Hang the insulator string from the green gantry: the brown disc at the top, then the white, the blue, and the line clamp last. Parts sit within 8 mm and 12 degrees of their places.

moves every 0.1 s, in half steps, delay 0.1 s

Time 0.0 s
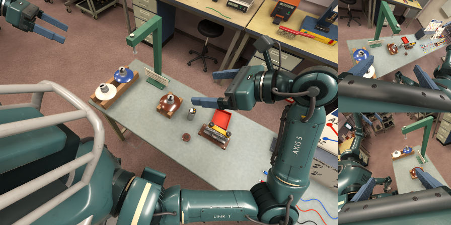C561 R531585318431559542558510581110e572612249 L420588373576564510534474410110e338612345

hold
B499498500
B497494500
B494489500
B491483500
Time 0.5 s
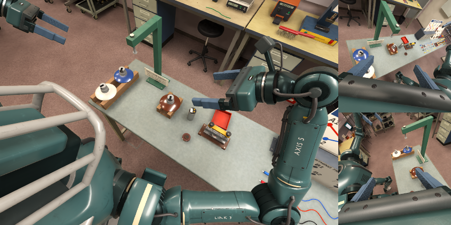C561 R532585317431559542558510581110e573612248 L421588372577564510533474410110e339612344

B488478500
B486473500
B484469500
B482466500
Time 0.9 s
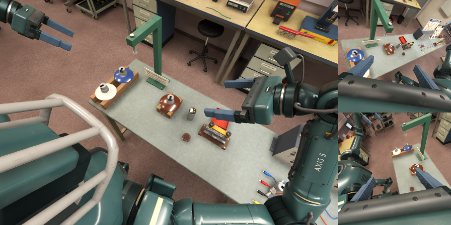C561 R539585309431559542558510581110e580612241 L429588364577564510533474410110e345612337

B481464499
B480463499
B480463500
B481463500
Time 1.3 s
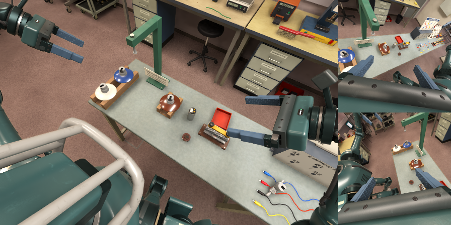C561 R551585296431559542558510581110e591612228 L441588351577564510533474409110e357612324

B482465500
B483468500
B484471500
B487474500
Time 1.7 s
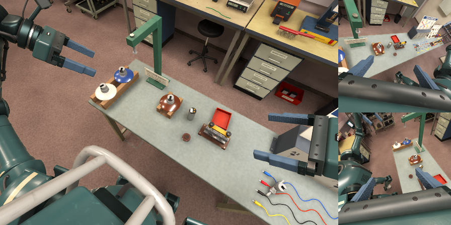C561 R562585284431559542558510581110e603612216 L452588339576564510533474409110e368612312

B490479500
B492485500
B495491500
hold
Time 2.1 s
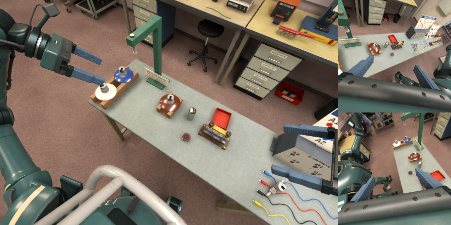C561 R569585277431559542558510581110e610612208 L458588333576564510533474409110e376612305

hold
hold
hold
hold
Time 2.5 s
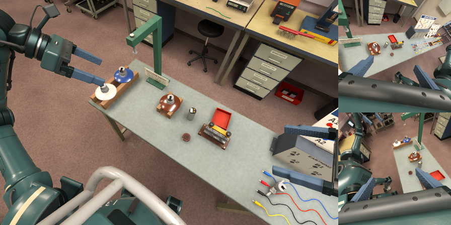C561 R569585277431559542558510581110e610612208 L458588333577564510533474409110e376612304

hold
hold
L503516508501498496460
L509538519501496492460
L514566534502492486460
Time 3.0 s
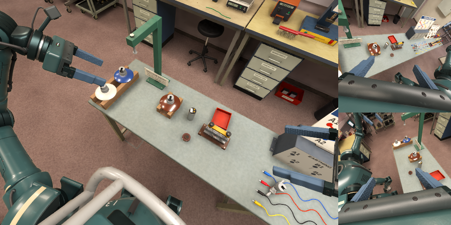C561 R569585277431559542558510581110e610612208 L459590334578562511534474410101e376613304

L520586543503488481500
L520598545504488479500
L518602546506488477500
L514602544508486476500
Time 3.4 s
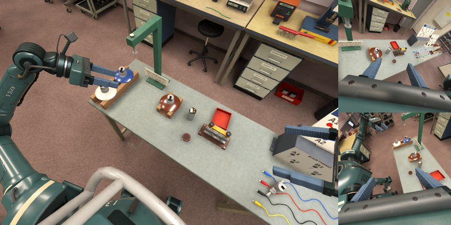C561 R569585277431559542558510581110e611612208 L463608342584551518537471412066e368623298

L511602539510486478500
L510604535512486478500
L508604533514486477500
L508602531518484475500
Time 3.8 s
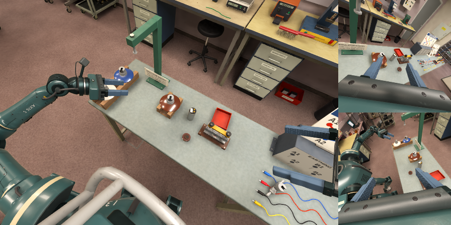C561 R569585277431559542558510581110e610612208 L466630351589535530540471413066e362630289

L508594531520482476500
L507578527519482480500
L510564523515484483500e509542505
L512556520514486485500
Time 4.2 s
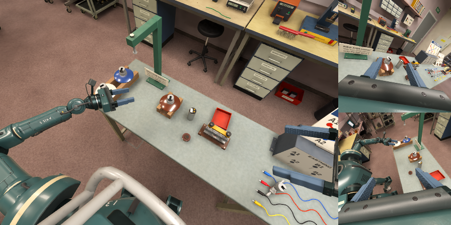C561 R569585277431559542558510581110e610612208 L468648357589516543546475415066e360636286

L522564522516482487500
L535576526518476485500
L550582530518470485500
L562580532516466487500
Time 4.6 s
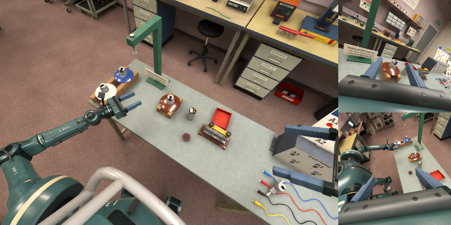C561 R569585277431559542558510581110e610612208 L473663362582500557556479420066e366656286

L576568529511464492500e612624490
L586560528506462497500e620596501
L586544526500462502500e617564516
L577530525497462507500
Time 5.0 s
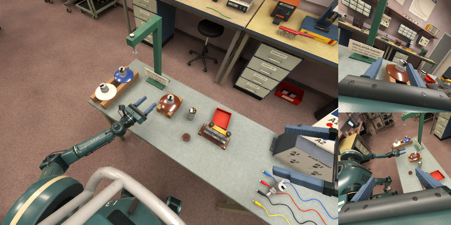C561 R569585277431559542558510581110e610612208 L489677369564492576574481436066e389683284

L568514518494464511500
L559502510491466516500
L550492495487468520500
L546486484486472525500
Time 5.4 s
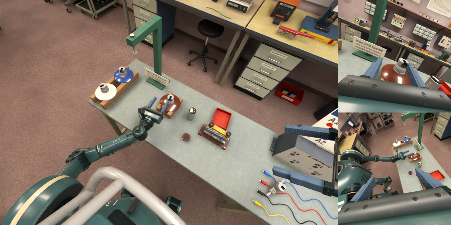C561 R569585277431559542558510581110e610612208 L502679372542501591590485458066e410689289

L540484475488476524500
L530484476489482520500
L521486480492488514500
L512490488495492509500
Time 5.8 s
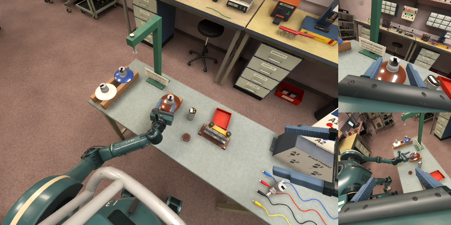C561 R569585277431559542558510581110e610612208 L510676367527514595596497474066e425688293

L509494492497494505500
hold
hold
L500500500500500502500
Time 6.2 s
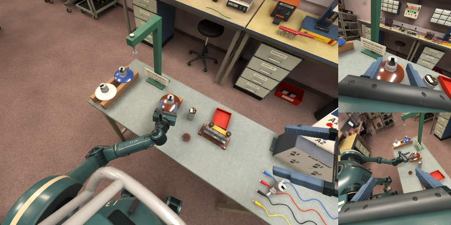C561 R569585277431559542558510581110e610612208 L512675366523517596597500477066e430688293

L500500500
L500500500500500500500
hold
L499506508
L502514522
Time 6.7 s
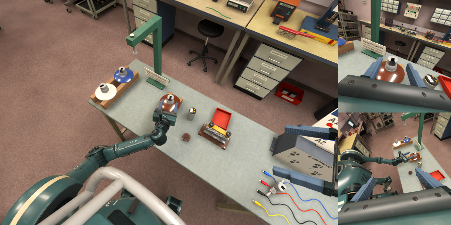C561 R569585277431559542558510581110e610612208 L512675366523517596597500477066e430688293

L502520536500498500500
L506522544
L508520543
L507514539
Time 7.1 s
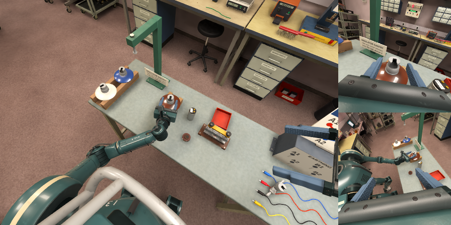C561 R569585277431559542558510581110e610612208 L513680374522517596598500478066e432686295

L506510532
L504506524500500500460
L503506516500500500460
L502504510500500500460
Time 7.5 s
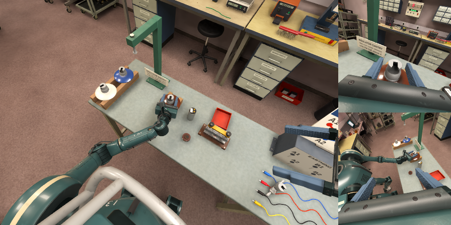C561 R569585277431559542558510581110e611612208 L514682380522517596598500478057e434684297

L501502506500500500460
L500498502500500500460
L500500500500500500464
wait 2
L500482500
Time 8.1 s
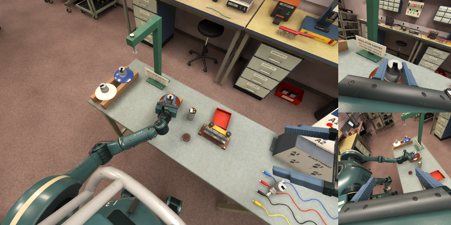C561 R569585277431559542558510581110e610612208 L514682381522517596598500478036e435684297

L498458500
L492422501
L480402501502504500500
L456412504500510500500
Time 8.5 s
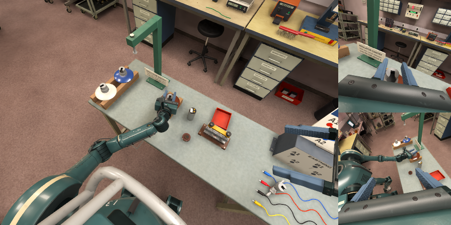C561 R569585277431559542558510581110e610612208 L513671381522517596597500477037e434682299

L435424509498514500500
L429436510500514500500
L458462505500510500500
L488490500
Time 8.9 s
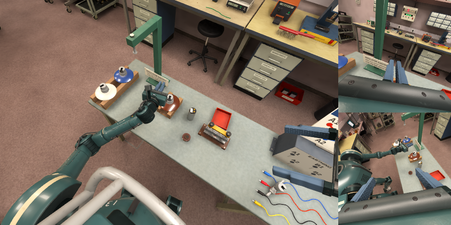C561 R569585277431559542558510581110e610612208 L500655382531517593595500468000e419676305

hold
hold
L508514488500498500540
L518530475500496500540
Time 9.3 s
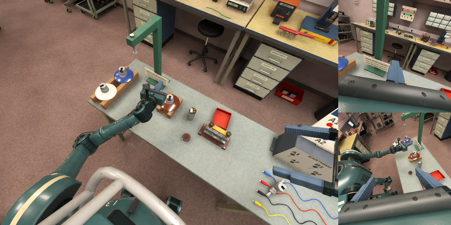C561 R569585277431559542558510581110e610612208 L500655382532517593595500468000e419676305

L531552458500492500540
L537568447502488500540
L537566447502490500540
L531552456500492500540
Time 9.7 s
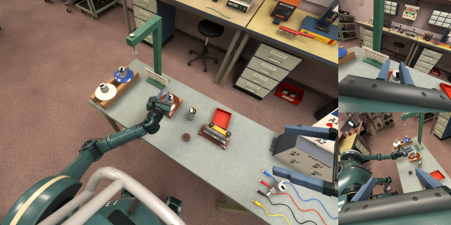C561 R569585277431559542558510581110e610612208 L507667373526517595597500474030e424682300

L519534472500494500500
L513524481500496502500
L506512491
L503506495
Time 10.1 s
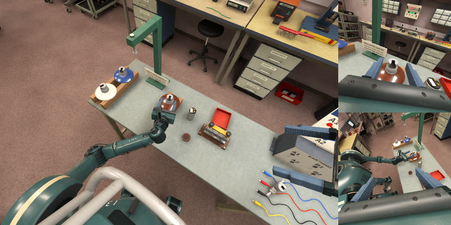C561 R569585277431559542558510581110e611612208 L511674367522517596597501478065e429686295

hold
hold
hold
L502510512500498498500
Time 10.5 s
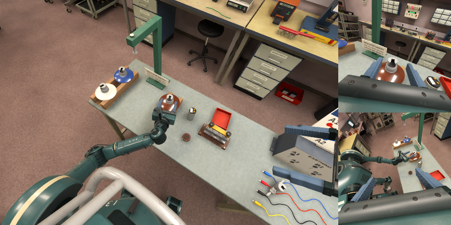C561 R569585277431559542558510581110e610612208 L511674367522517596597501477066e430687294

L503520526
L505526538
L505526542500498500500
L507524541
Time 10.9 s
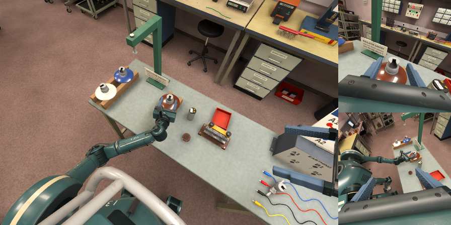C561 R569585277431559542558510581110e610612208 L512678373521517596598500479066e431686295

L507518537
L505510528
L503506520498500500460
L504504511500500500460
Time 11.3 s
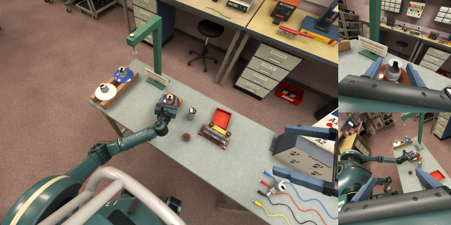C561 R569585277431559542558510581110e611612208 L513682380520517596598500479066e434684297

L501502508500500500460
L501500504500500500460
L500500502500500500460
L500500500500500500461
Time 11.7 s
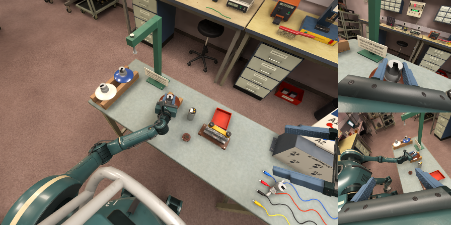C561 R569585277431559542558510581110e611612208 L513682381520517596598500479037e434684297

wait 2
L500484500
L500468500
L500446500
L498436498
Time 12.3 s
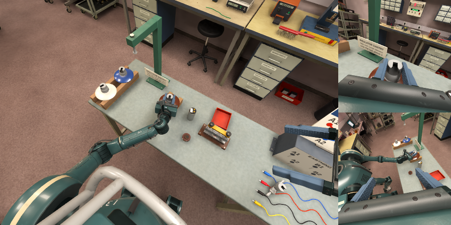C561 R569585277431559542558510581110e611612208 L513680381520518596598500479037e434683298

L490434500502502500500
L478434502502506500500
L454432506502510500500
L437428509502514500500
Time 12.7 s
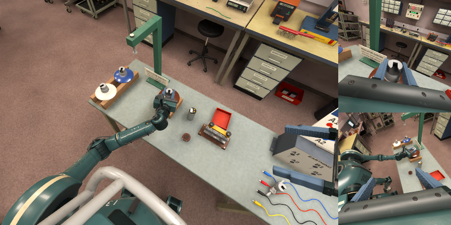C561 R569585277431559542558510581110e611612208 L511667381522518596597500478037e432680301

L424428509502516500500
L422426508500518500500
L420426508500518500500
L421426510502518498500
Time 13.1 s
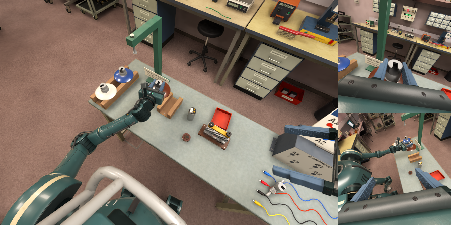C561 R569585277431559542558510581110e610612208 L494651383535518592594500465037e410672307

L421428510502518498500e411452501
L422428508502516500500e416448496
L428434507502514500500e424446493
L438444507502514500500e435450491
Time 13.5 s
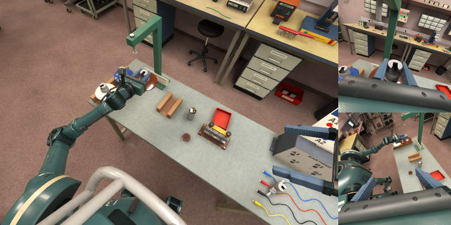C561 R569585277431559542558510581110e610612208 L480638384545517587589499454037e396664307

L452456506500510500500
L466468504500506500500
L480480501500504500500
L486486502
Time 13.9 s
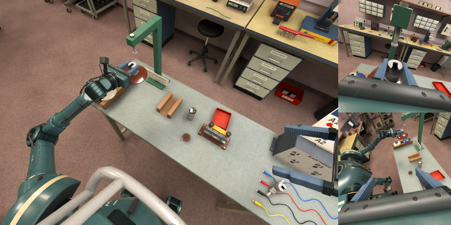C561 R569585277431559542558510581110e610612208 L470629385552518584585500447037e385655305

L492490501502502500500
L496492499
L498496498
hold
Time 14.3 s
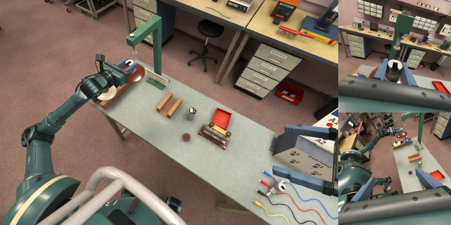C561 R569585277431559542558510581110e611612208 L467627386553517583584500446037e383654304

hold
L508494513
L519492529
L530488545502498498500
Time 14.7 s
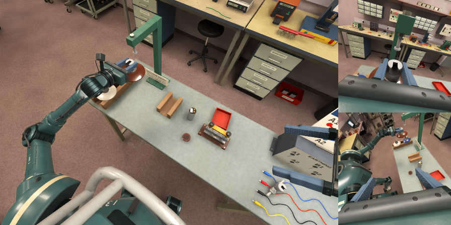C561 R569585277431559542558510581110e611612208 L468626387553517583584500446037e383653305

L534488553
L532482553502498500500
L529476548
L517466527
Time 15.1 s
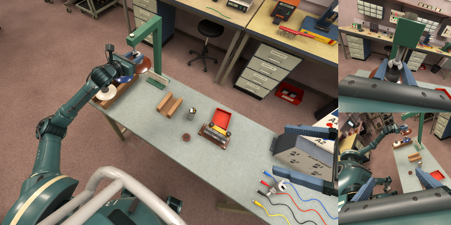C561 R569585277431559542558510581110e611612208 L475624399552516584585500447037e394653311

L505462505502500500500
L492470489
L487486482
L486496478
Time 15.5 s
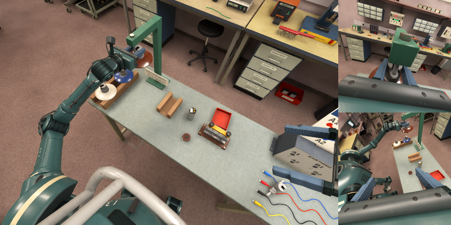C561 R569585277431559542558510581110e611612208 L476618400552516584585500447037e397649314

L486498478
L489500482e488510490
L492504487
L497508494
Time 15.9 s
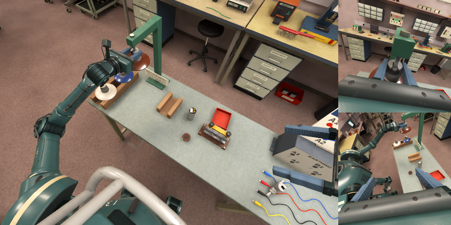C561 R569585277431559542558510581110e610612208 L473619396552516584585500447037e393650312

L499504496
hold
L500506498
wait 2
L500508498498500500529
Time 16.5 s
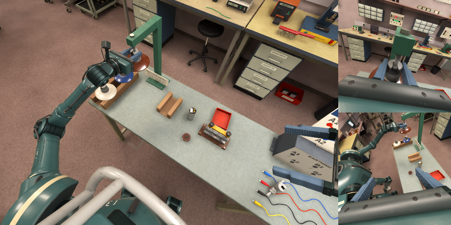C561 R569585277431559542558510581110e611612207 L473619395552515584585500447037e393651311

hold
L499506496
L497502496
L491498485
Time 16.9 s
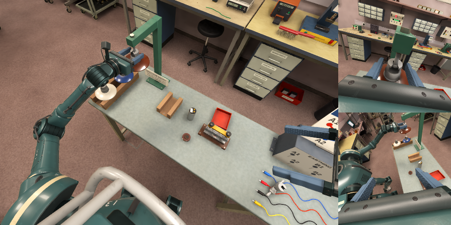C561 R569585277431559542558510581110e611612208 L473620395552516584585500447063e392651311

L481494471
L464490447
L451490429
L442504435502502500500
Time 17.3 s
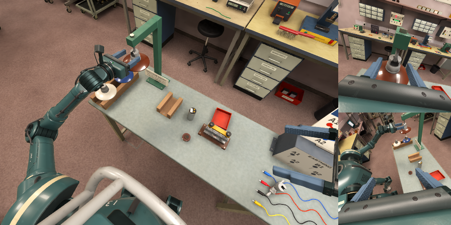C561 R569585277431559542558510581110e611612208 L467619387552516584585500447066e387651308

L437526454502506498500
L434552481503508495500
L431568498505510495500
L430578506505512495500e436472424
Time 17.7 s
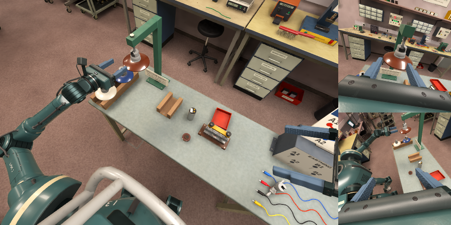C561 R569585277431559542558510581110e611612208 L454625379556513582583499444066e369648294

L428578509505512495500e448458436
L430578508505510495500
L428580507505510495500
L430580506505512495500
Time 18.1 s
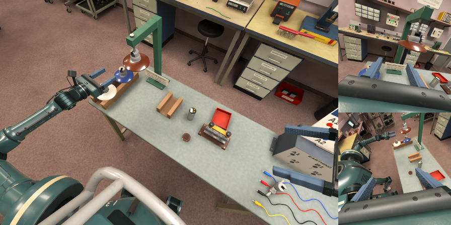C561 R569585277431559542558510581110e611612208 L438644381564507577577499436066e357638279

L430578508507512495500
L432576508507512495500
L432578506505510495500
L432576506505510495500
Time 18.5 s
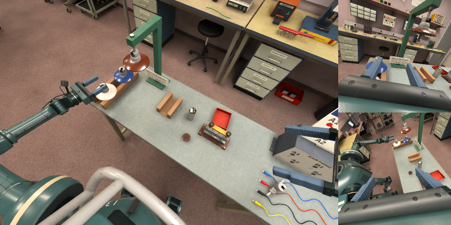C561 R569585277431559542558510581110e610612208 L425658382570502572572500430066e356636278

L436572507505510495500
L450558507505510495500
L464544504504508497500
L476528502
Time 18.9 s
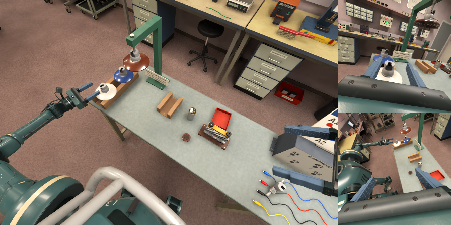C561 R569585277431559542558510581110e610612208 L413672383575497567567500425066e358644279

L484516501502502500500
L492510501
L496506503
hold
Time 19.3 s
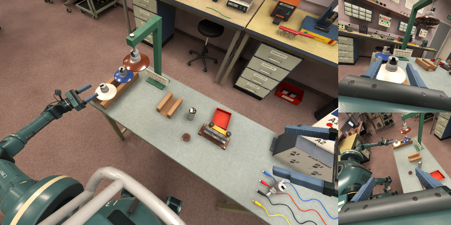C561 R569585277431559542558510581110e610612208 L410676384576496565565500424066e359647280

L498500500
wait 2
L512504510
L522508521500498500500
L531512529500496498500
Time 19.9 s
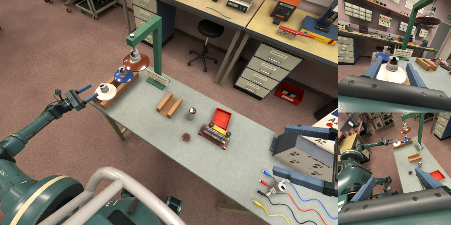C561 R569585277431559542558510581110e610612208 L410676384576496565565501424066e360648280

L534512533
L536510532500498500500
L529506527
L522504521
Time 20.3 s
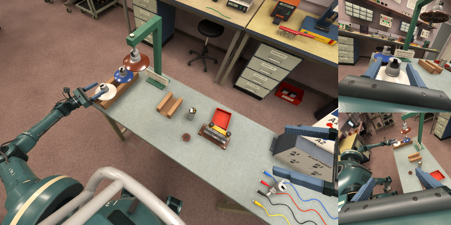C561 R569585277431559542558510581110e610612208 L417678391574495567567500426066e365655285

L515502514500500500460
L510500508500500500460
L507500505500500500460
L503500504500500500460
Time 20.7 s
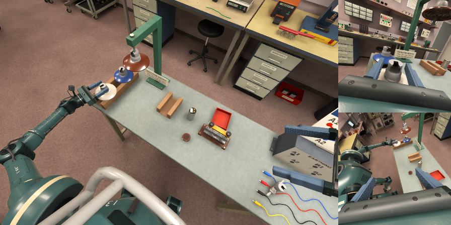C561 R569585277431559542558510581110e610612208 L420679394574496567567500426053e368657287

L500502500500500500460
L498500500500500500464
hold
hold
L500482500
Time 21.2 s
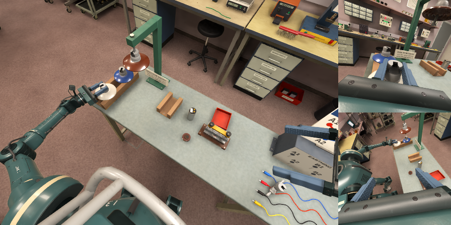C561 R569585277431559542558510581110e611612208 L421679395574496567567500426036e368657288

L502460500500498500500e483470497
L510426498
L524410496502496500500
L554420493502492500500
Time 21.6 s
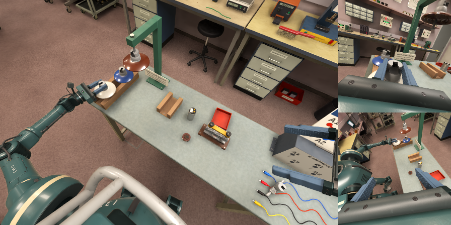C561 R569585277431559542558510581110e610612208 L421672394574496568568500426036e366652287

L581438490502488498500
L597452487500486498500
L601456484500484500500
L603456484502484500500
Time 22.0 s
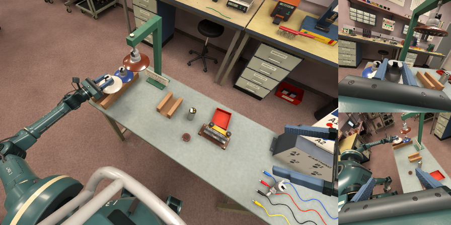C561 R569585277431559542558510581110e611612208 L436658393568496573574500432036e365651286

L599458485502486500500
L591460486500488500500
L581462486500488500500e565558523
L561472489502490498500e558548518
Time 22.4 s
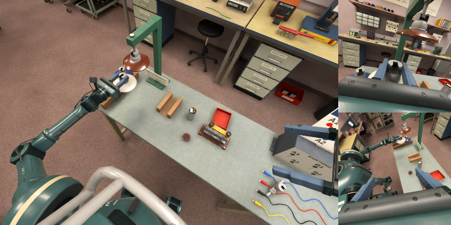C561 R569585277431559542558510581110e610612208 L456650390559496581581500441036e375664290

L541482493502494498500e543532513
L528486495502496500500
L520490497
L512494498
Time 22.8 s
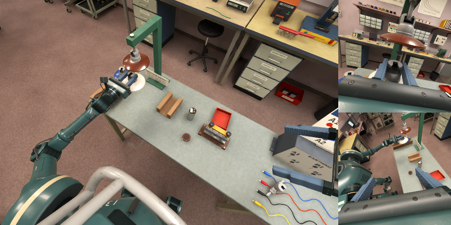C561 R569585277431559542558510581110e610612208 L466646388554495584584500446036e384672293

L506496499500500500500
hold
hold
hold
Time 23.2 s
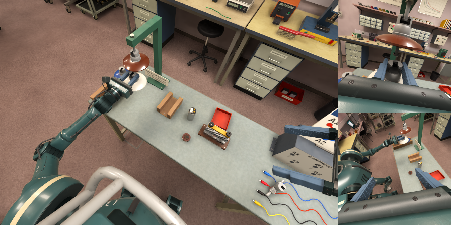C561 R569585277431559542558510581110e610612208 L468646388554496584584500446036e386672294

L508498513
L519498527
L530498543500498498500
L533498551
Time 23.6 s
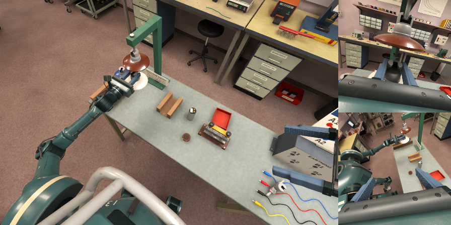C561 R569585277431559542558510581110e610612208 L470646391554495584584500446036e388672296

L531490547502500498500
L523480537
L511472518
L500470500
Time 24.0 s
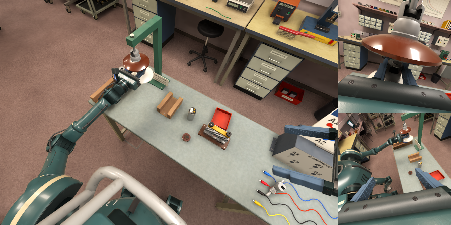C561 R569585277431559542558510581110e610612208 L476644400553494584584499447036e396670303

L492480487
L489488482
L486496478e487510486
L486498480
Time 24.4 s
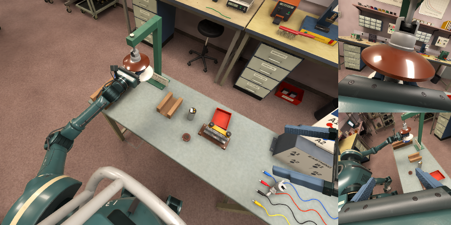C561 R569585277431559542558510581110e610612208 L475640399553495584584499447036e395668303

L491504483
L494504489
L497506494
L498506498
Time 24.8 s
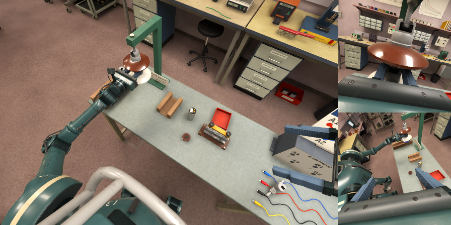C561 R569585277431559542558510581110e610612208 L473641395553495584585499447036e392670301

hold
hold
hold
L500508500498498500529
hold
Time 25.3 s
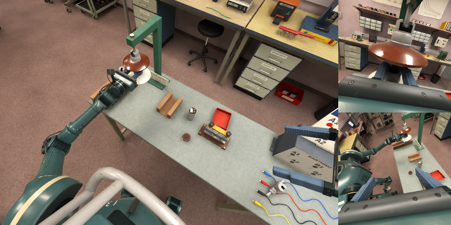C561 R569585277431559542558510581110e610612208 L473641395553494584584499446036e392670300

L500508498
L497502494
L491502485
L481502473
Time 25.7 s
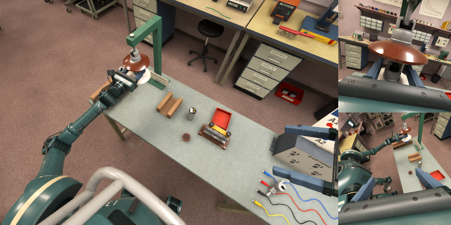C561 R569585277431559542558510581110e610612208 L472642395553494585585499447064e392671300

L464504447
L449506430
L437518432
L429532452e439500428
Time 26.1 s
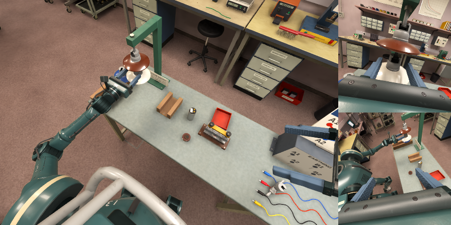C561 R569585277431559542558510581110e610612208 L464643383553495585585499447065e379671288

L424550485500498498500e456506435
L424562515500492498500e479516449
L433570544498484500500e513534471
L444570565498476502500e545550490
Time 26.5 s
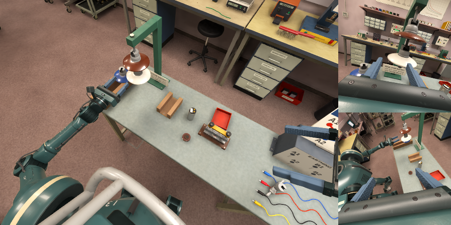C561 R569585277431559542558510581110e610612208 L450652380551494586586499449065e373673279

L459566578500470502500
L469564587500466502500
L479558589498464500500
L487550586498464500500
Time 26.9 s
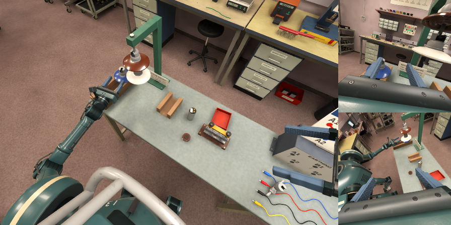C561 R569585277431559542558510581110e611612208 L440666396533495594594499467065e387684279

L494538568500472500500
L498528549500480502500
L498516533500486502500
L500508520500490500500
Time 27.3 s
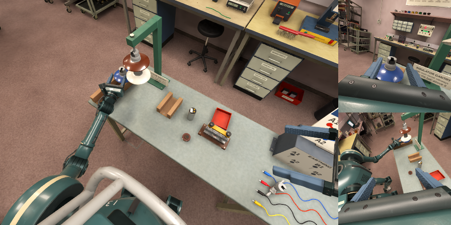C561 R569585277431559542558510581110e611612208 L438675410513496599599499487065e409691285

L500504512
L499502506500496500500
hold
hold
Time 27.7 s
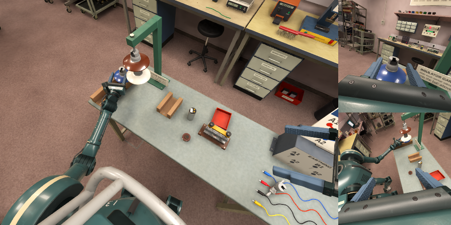C561 R569585277431559542558510581110e611612208 L438677413508496600600500492065e416691286

L500500500
hold
L500502502
L500504514498504500500
L501508526496506501500
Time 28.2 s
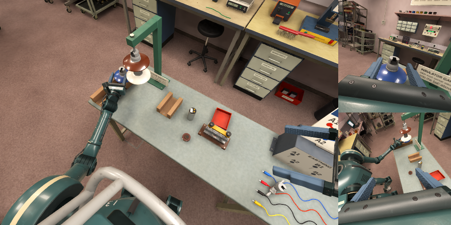C561 R569585277431559542558510581110e610612208 L438677414508496600600500492065e416692286

L501508538496508501500
L504510544496508501500
L501508542
L502508536498502500500
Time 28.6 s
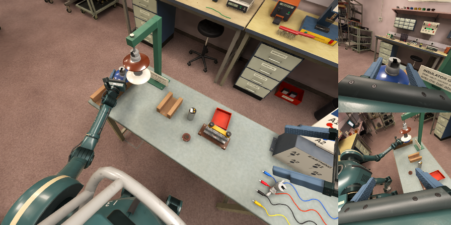C561 R569585277431559542558510581110e610612208 L439679422513499599599500487065e414686293

L504504526
L503502518500502500460
L502502512500502500460
L501500508500500500460
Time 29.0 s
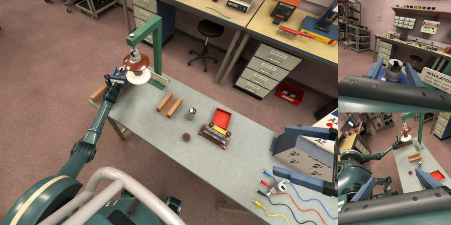C561 R569585277431559542558510581110e611612208 L439680427515499599599500485057e416682299

L501500504500500500460
L500502500500500500460
L500502500498500500490
L500502500498500500490
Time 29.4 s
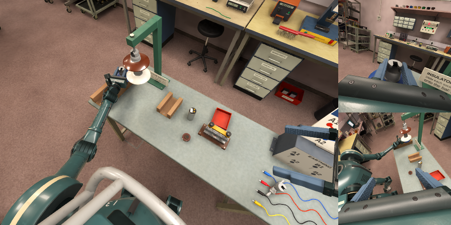C561 R569585277431559542558510581110e611612208 L439680428515499599599500485037e417681300

L500502500500500500490
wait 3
L500484500
L500466500
L503436495500502500500
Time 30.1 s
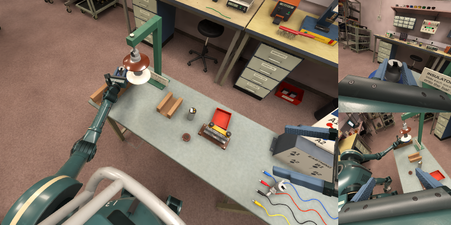C561 R569585277431559542558510581110e611612208 L439680428515500599599500485037e416681300

L509420484502506500500e452482506
L522442462502514500500e445494489
L536476439502522500500e438504472
L547502419502528500500e434508459
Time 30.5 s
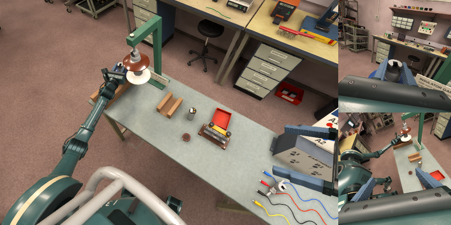C561 R569585277431559542558510581110e610612208 L442668424519501598598499481037e406678300

L555508407504530497500e436506457
L558512404502532498500e440502458
L561508406502534500500
L558502415502532500500
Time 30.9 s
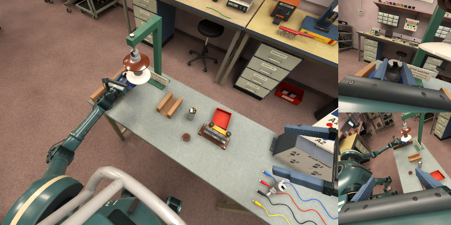C561 R569585277431559542558510581110e610612208 L452670406539501592592499461037e392679291

L554496426504530499500
L545490445502524500500
L532486464502516498500
L523482480502510498500
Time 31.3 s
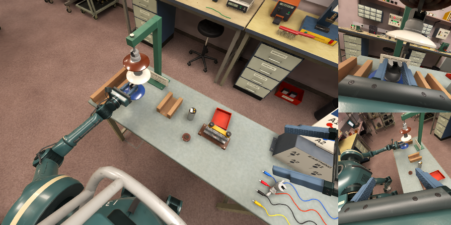C561 R569585277431559542558510581110e610612208 L464671390558501582582499442037e384676288

L515484491502506500500
L510486496
L506490497502502500500
hold
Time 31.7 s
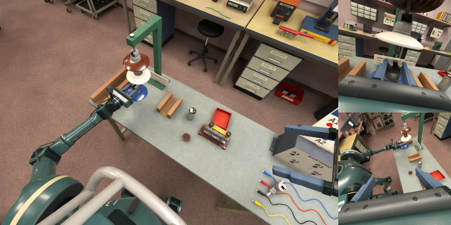C561 R569585277431559542558510581110e610612208 L467668387562501579579499438037e383674289

hold
hold
hold
L509496515502500498500
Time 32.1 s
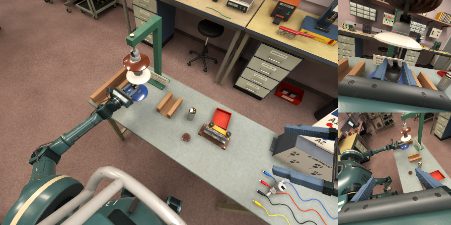C561 R569585277431559542558510581110e610612208 L468668387562500578578500438037e383674289

L519496529
L530496543504500497500
L533494551
L531486547
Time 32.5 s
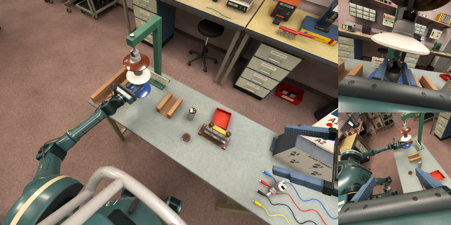C561 R569585277431559542558510581110e610612208 L472668394562498578578499438037e388674293

L523476537502498500500
L511470514
L500470498
L490476488
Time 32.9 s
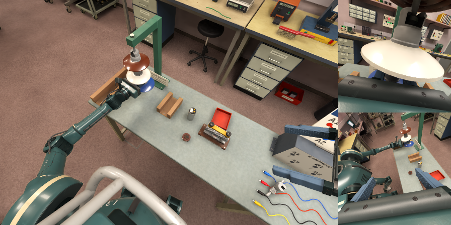C561 R569585277431559542558510581110e610612208 L476664400562498579579499438037e394671300

L487488482
L486496478
L488496480
L491502483
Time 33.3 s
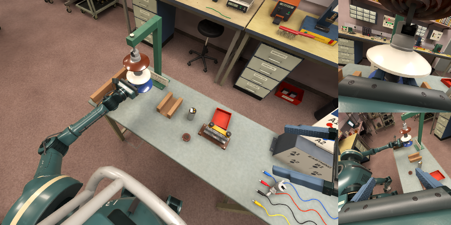C561 R569585277431559542558510581110e610612208 L474662397562498579579499438037e390670298

L494504489
L497506494
L500504498
L500506500
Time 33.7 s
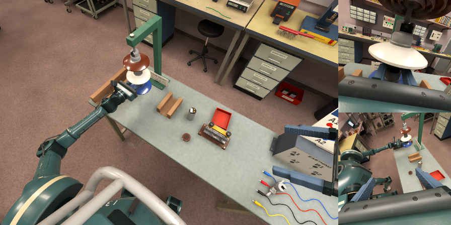C561 R569585277431559542558510581110e610612208 L472663395562497579579500438037e388672296

hold
hold
R498508514504506501460 L500508498498500500529
R497516531509512503460 L498508498
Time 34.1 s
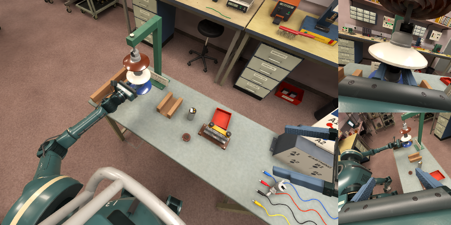C561 R569585277431559543559510580110e611612208 L472663395562497579579500438037e388672296

R497526553513520504460 L498504498
R498534569517528505467 L497500496
R500540579521530506500 L492500487
R500542581524532508500 L482500477
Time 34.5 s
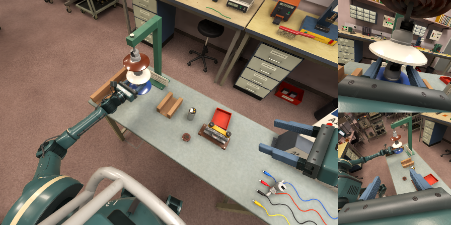C561 R568591289438552559571504571076e611615205 L472664394562498579579499438066e388672295

R502546581523532506500 L464502456
R504548579525530506500 L450504436
R507548574527528505500 L446502424e446510426
R512550571529528503500 L452500425
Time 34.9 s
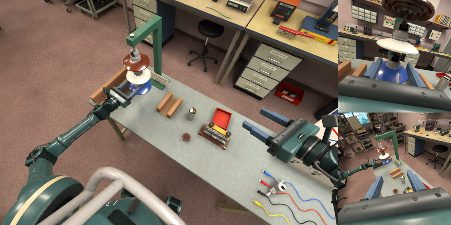C561 R569601306451537579584497554065e611620201 L464664383562498579579500438066e380673287

R518556568531526503500 L466500435
R523560563531524501500 L479500451
R527560552529518501500 L489500471
R527556540526514499500 L493500485
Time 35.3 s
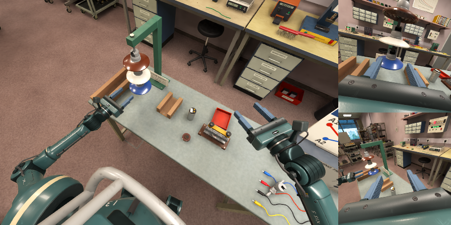C561 R573613319466519592592488537065e611624199 L457664371562498579579500438066e372674275

R528554534524512498500 L496500490
R524544522518508499500 L499500492
R522536512512506498500
R523532506510504498500 L500500498
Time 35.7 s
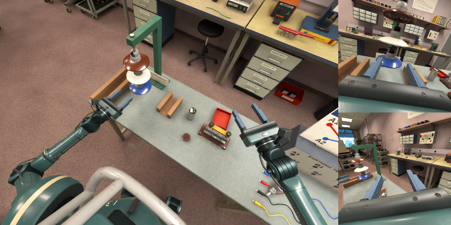C561 R578624325472504596594483528065e611627200 L457664369562498579579500438066e371674272

R521532504510504498500 L498500498
R521532504510504498500
R533546494510504498500e496534487
R551564477508500499500e493514471
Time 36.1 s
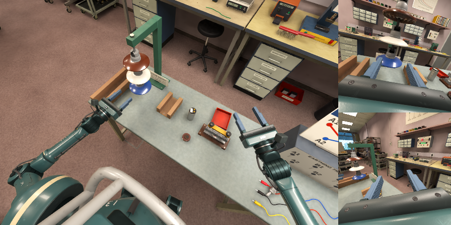C561 R582630326474498597595480525065e611632199 L456664369562498579579500438066e371674271

R563572456506498497500
R565568442504494497500
R565558432502494498500
R566548425500492498500
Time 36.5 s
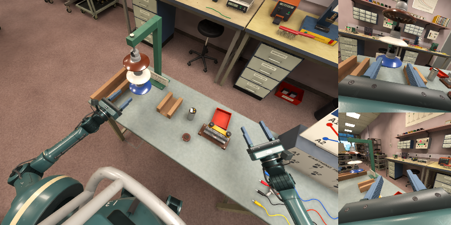C561 R595644316472494596594477526065e610631191 L456664369562498579579500438066e371674271

R565544422498492500500
R567542419496494501500
R567542421496494501500
R566544423496494503500
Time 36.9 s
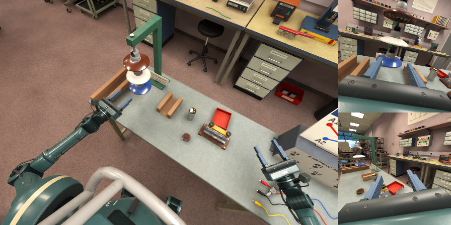C561 R609653299468496595593478531065e608623183 L456664369562498579579500438066e371674271

R566548425494496503500
R566550425494496503500
R564552424495496505500
R562558424493498507500
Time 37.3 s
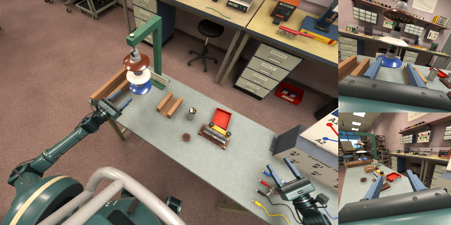C561 R623664283465499594592481535065e607621181 L456664369562498579579500438066e371674271

R560558426494498509500
R558560427492498512500
R554564428492498512500
R552566428492500512500
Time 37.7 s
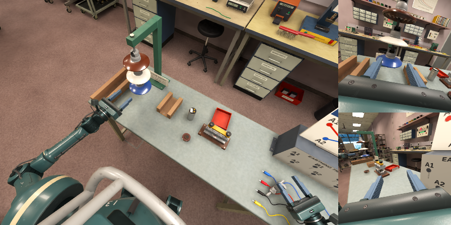C561 R637678265463502593592491537065e608628185 L456664369562498579579500438066e371674271

R546558437494500511500
R536546451494500509500
R525532467495500507500
R515522479
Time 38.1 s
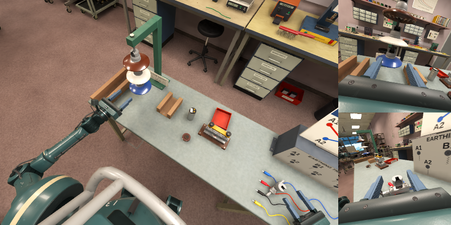C561 R644687255463503593593498538065e609636188 L456664369562498579579500438066e371674271

R508514488498500502500
R505506493
R504502497
hold
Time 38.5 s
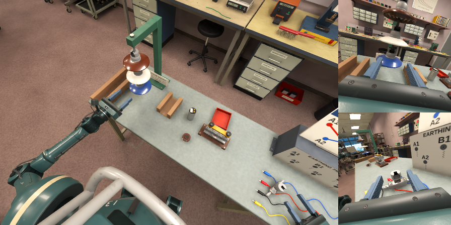C561 R646689252462504593593500538065e608641190 L456664369562498579579500438066e371674271

hold
R500502502
R496508511
R490514522500502500500
R485518533
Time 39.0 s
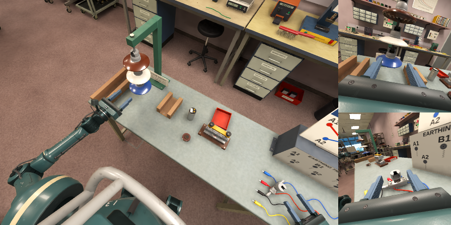C561 R646690253462504593593500538065e608642191 L456664369562498579579500438066e371674271

R484518537
R484516537
R487510533
R490506526
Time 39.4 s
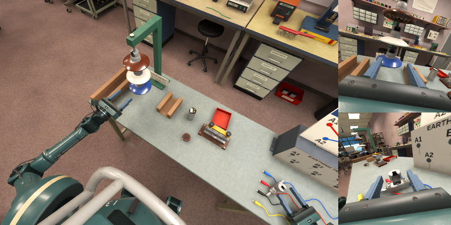C561 R643694260463504593593500537065e608643192 L456664369562498579579500438066e371674271

R493504517500502500460
R496502511500502500460
R497500507500500500460
R499500504500500500460
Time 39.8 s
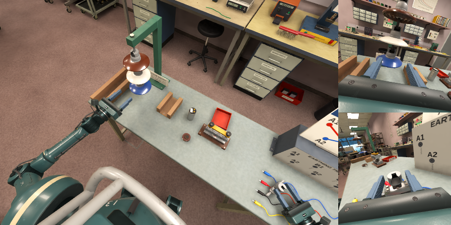C561 R641695264464504593593500536052e608643192 L456664369562498579579500438066e371674271

R500500502500500500460
R500500500500500500490
R500500500500500500490
R500500500500500500490
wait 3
R500482500
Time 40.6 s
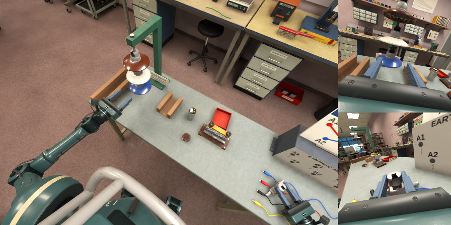C561 R641695265464504593593500536036e608643193 L456664369562498579579500438066e371674271

R497462505500502500500
R483438519502510500500
R464428537502518500500
R448428552502526500500
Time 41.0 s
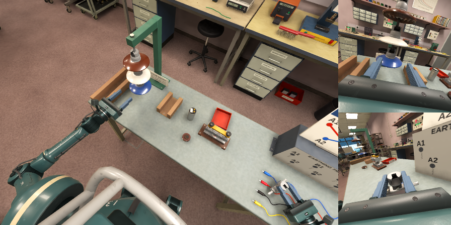C561 R640688267467504594594500533036e609636189 L457664369562498579579500438066e371674271

R439438559500530500500
R436444564500532502500
R436444562500534502500e484464468
R436444562502534500500e487482474
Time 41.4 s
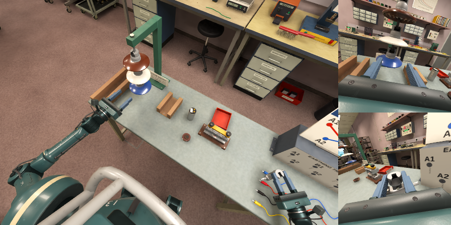C561 R628675279487504599599500513036e606619181 L456664369562498579579500438066e371674271

R437446558502530500500 L500498498
R442454553500528502500
R448456550500526502500
R453460543500524500500
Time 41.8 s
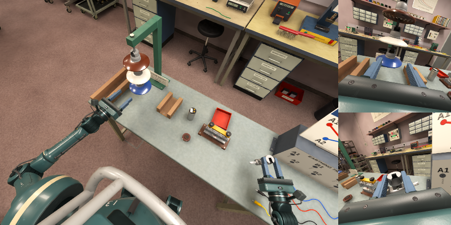C561 R614663292513503599599501487036e605618177 L456664369562498579579500438066e371674271

R460468538500520500500
R470476528500516500500
R481484518502510500500
R490488510502506500500
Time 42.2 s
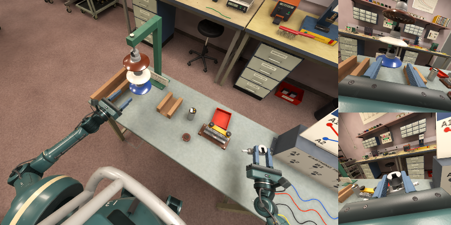C561 R607658299525504597597501475036e607621180 L456664369562498579579500438066e371674271

R495494507500504500500
hold
hold
R500498500
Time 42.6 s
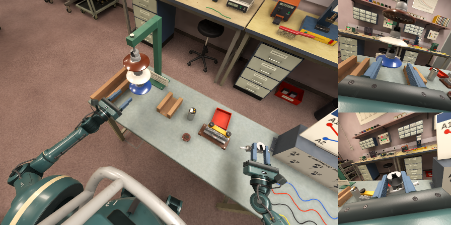C561 R605656301528504596596501472036e607623182 L456664369562498579579500438066e371674271

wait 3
B500503501
B500507503
B500512505
B500516506
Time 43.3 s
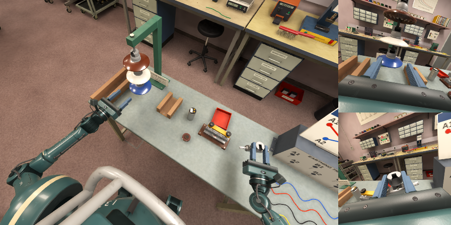C561 R604656301528504596596501472036e606623183 L455664369561498579579500439066e369674271

B500520507
B500523508
B500526510
B500529511
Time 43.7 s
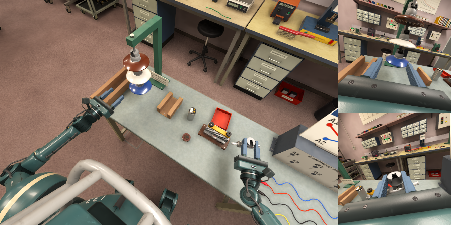C561 R595656307526504597597501474036e599623188 L444664371560498580580500440066e361674272

B500532512
B501535513
B501537513
B500538514
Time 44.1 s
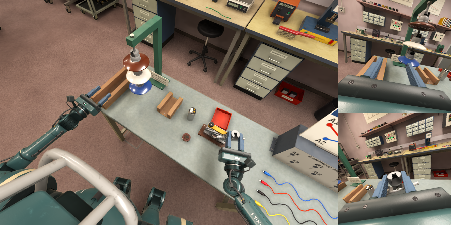C561 R579656315522504597597501478036e588623197 L426664374557498582582500443066e346674272

B499538514
B500539515
B500540515
B500540515
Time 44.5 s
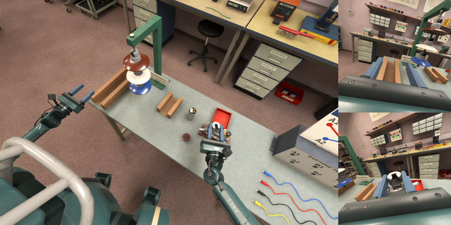C561 R559656324518504598598501482036e573623206 L405664377554498584584500446066e329674272

L500500500 B500539515
B500538514
B500537514
B500534513
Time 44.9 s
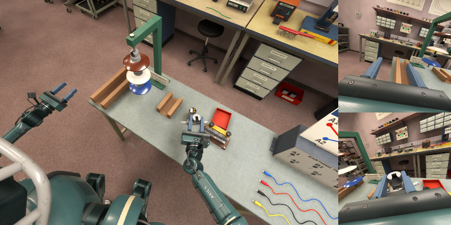C561 R539656333514504599599501486036e558623216 L382664379550498587587500450066e311674271

B500531512
B500529510
B500527510
B500523509
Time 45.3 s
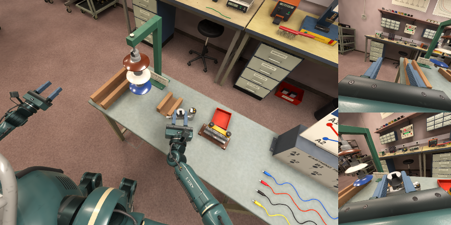C561 R522656340511504599599501489036e545623223 L364664380547498588588500453066e296674269

B500519507
B500515505
B501511504
B501507503
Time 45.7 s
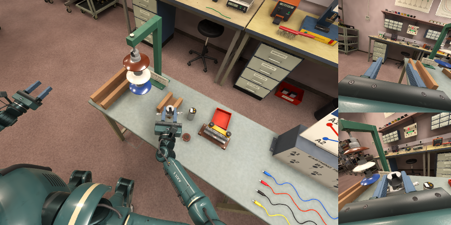C561 R511656344508504600600501491036e537623228 L352664381545498589589500455066e287674268

hold
hold
hold
hold
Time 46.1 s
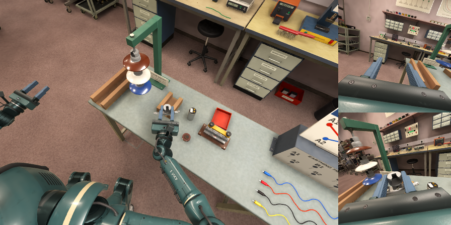C561 R509656345508504600600501492036e535623229 L349664381544498590590500456066e285674268

hold
R486510502500502500500
R471524507500506500500
R450542515500510500500
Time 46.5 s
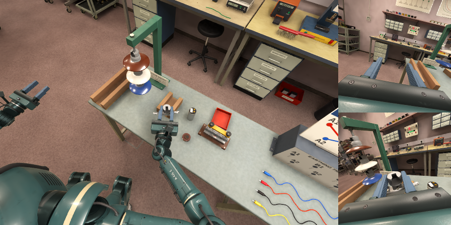C561 R507658345509504600600500491036e535624229 L349664381544498590590500456066e285674268

R435554522502516500500
R426562529502520500500
R427562537500522500500
R429560547500524500500
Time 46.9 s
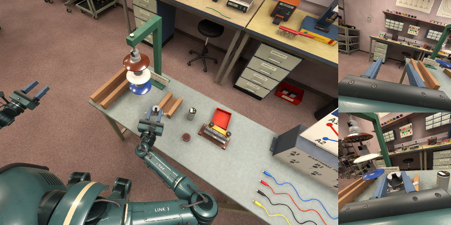C561 R494669350521503598598500479036e534641244 L349664381544498590590500456066e285674268

R432558555500526500500
R438552562500528502500
R443548569500530502500e406580600
R448542574500530500500e397562597
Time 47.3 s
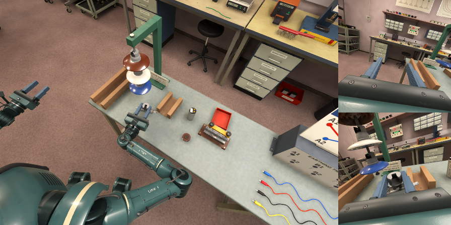C561 R480681362540503592592500460036e521664266 L349664381544498590590500456066e285674268

R453538577500530500500
R460532574500530500500
R469524566502526500500
R478516550502518500500
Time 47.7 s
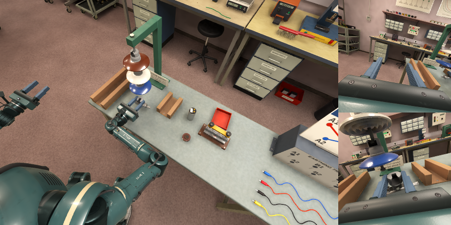C561 R471689378560503580580499440036e498675284 L349664381544498590590500456066e285674268

R488510537500512502500
R494504523500508502500
R495502515500506500500
R495500509
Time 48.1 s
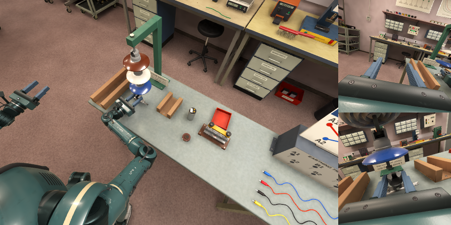C561 R469691385567503575575500433036e486676292 L349664381544498590590500456066e285674268

R497500507
R501500504502500500500
hold
hold
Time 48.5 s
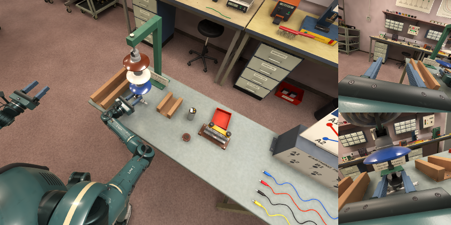C561 R468692386567502574574500433036e483676293 L349664381544498590590500456066e285674268

R500498498
hold
R502498502
R508498513
R517498527
R526498542500502498500
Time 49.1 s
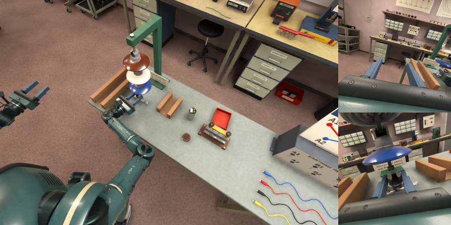C561 R470692388567502574574500433036e483676293 L349664381544498590590500456066e285674268

R529496552
R526488546
R520478535
R509472517
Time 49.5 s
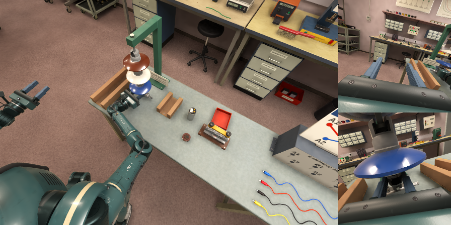C561 R475690397568501573573499432036e481673297 L349664381544498590590500456066e285674268

R498470502
R492480487
R489492482
R488500478
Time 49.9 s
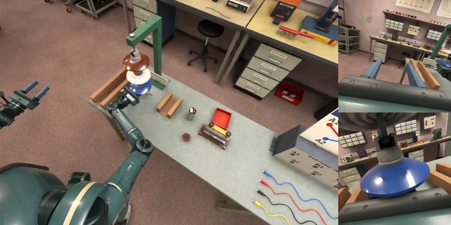C561 R475686397568502573574499432036e482671298 L349664381544498590590500456066e285674268

R488500480
R491502483
R492506489
R495506495
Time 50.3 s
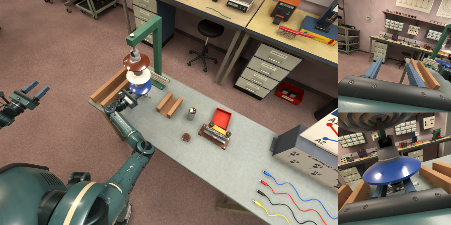C561 R473686393568502573573499432036e483673296 L349664381544498590590500456066e285674268

R498506498
hold
hold
R500504500500500500529
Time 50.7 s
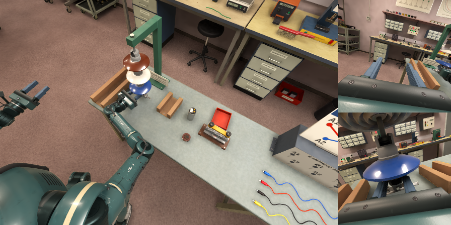C561 R472687393568501573573499432036e483673296 L349664381544498590590500456066e285674268

R498504498
hold
R495500497
R490500488
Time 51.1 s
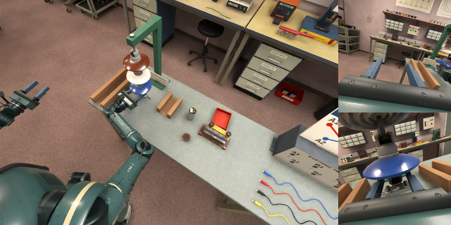C561 R472687393568501573573499432063e482673296 L349664381544498590590500456066e285674268

R477500474
R457498451
R437496432e492516489
R428490423
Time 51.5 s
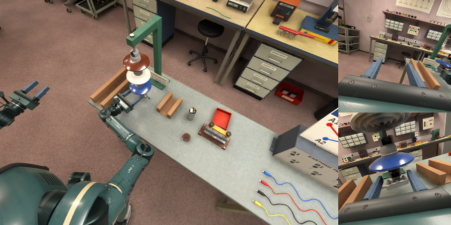C561 R465687385568501574574499432065e482675294 L349664381544498590590500456066e285674268

R430484427
R445482439
R459480454e483514493
R472486470e482516491
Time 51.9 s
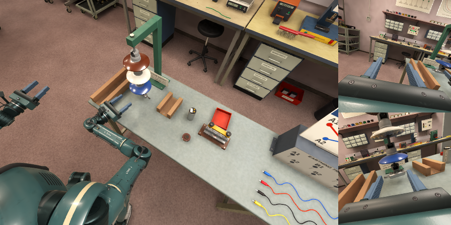C561 R452684371568501574574499432065e480679292 L349664381544498590590500456066e285674268

R483490483e484516491
R492494491e488512490
R495498495e490510492
Re495506495
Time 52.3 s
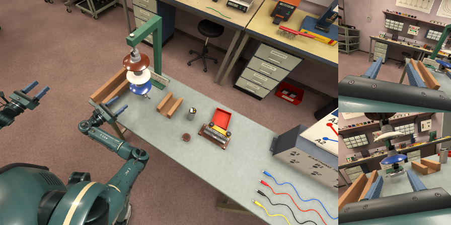C561 R449682368568501573573499432065e477682290 L349664381544498590590500456066e285674268

hold
hold
hold
hold
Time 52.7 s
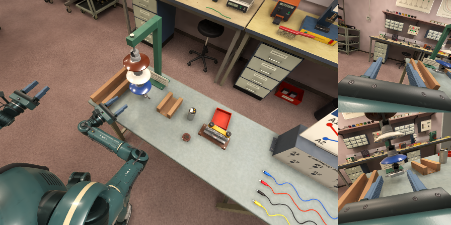C561 R449682368568501573573499432065e476682289 L349664381544498590590500456066e285674268

hold
hold
hold
hold
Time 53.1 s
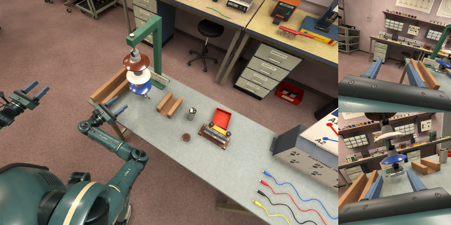C561 R449682368568501573573499432065e476682289 L349664381544498590590500456066e285674268

done
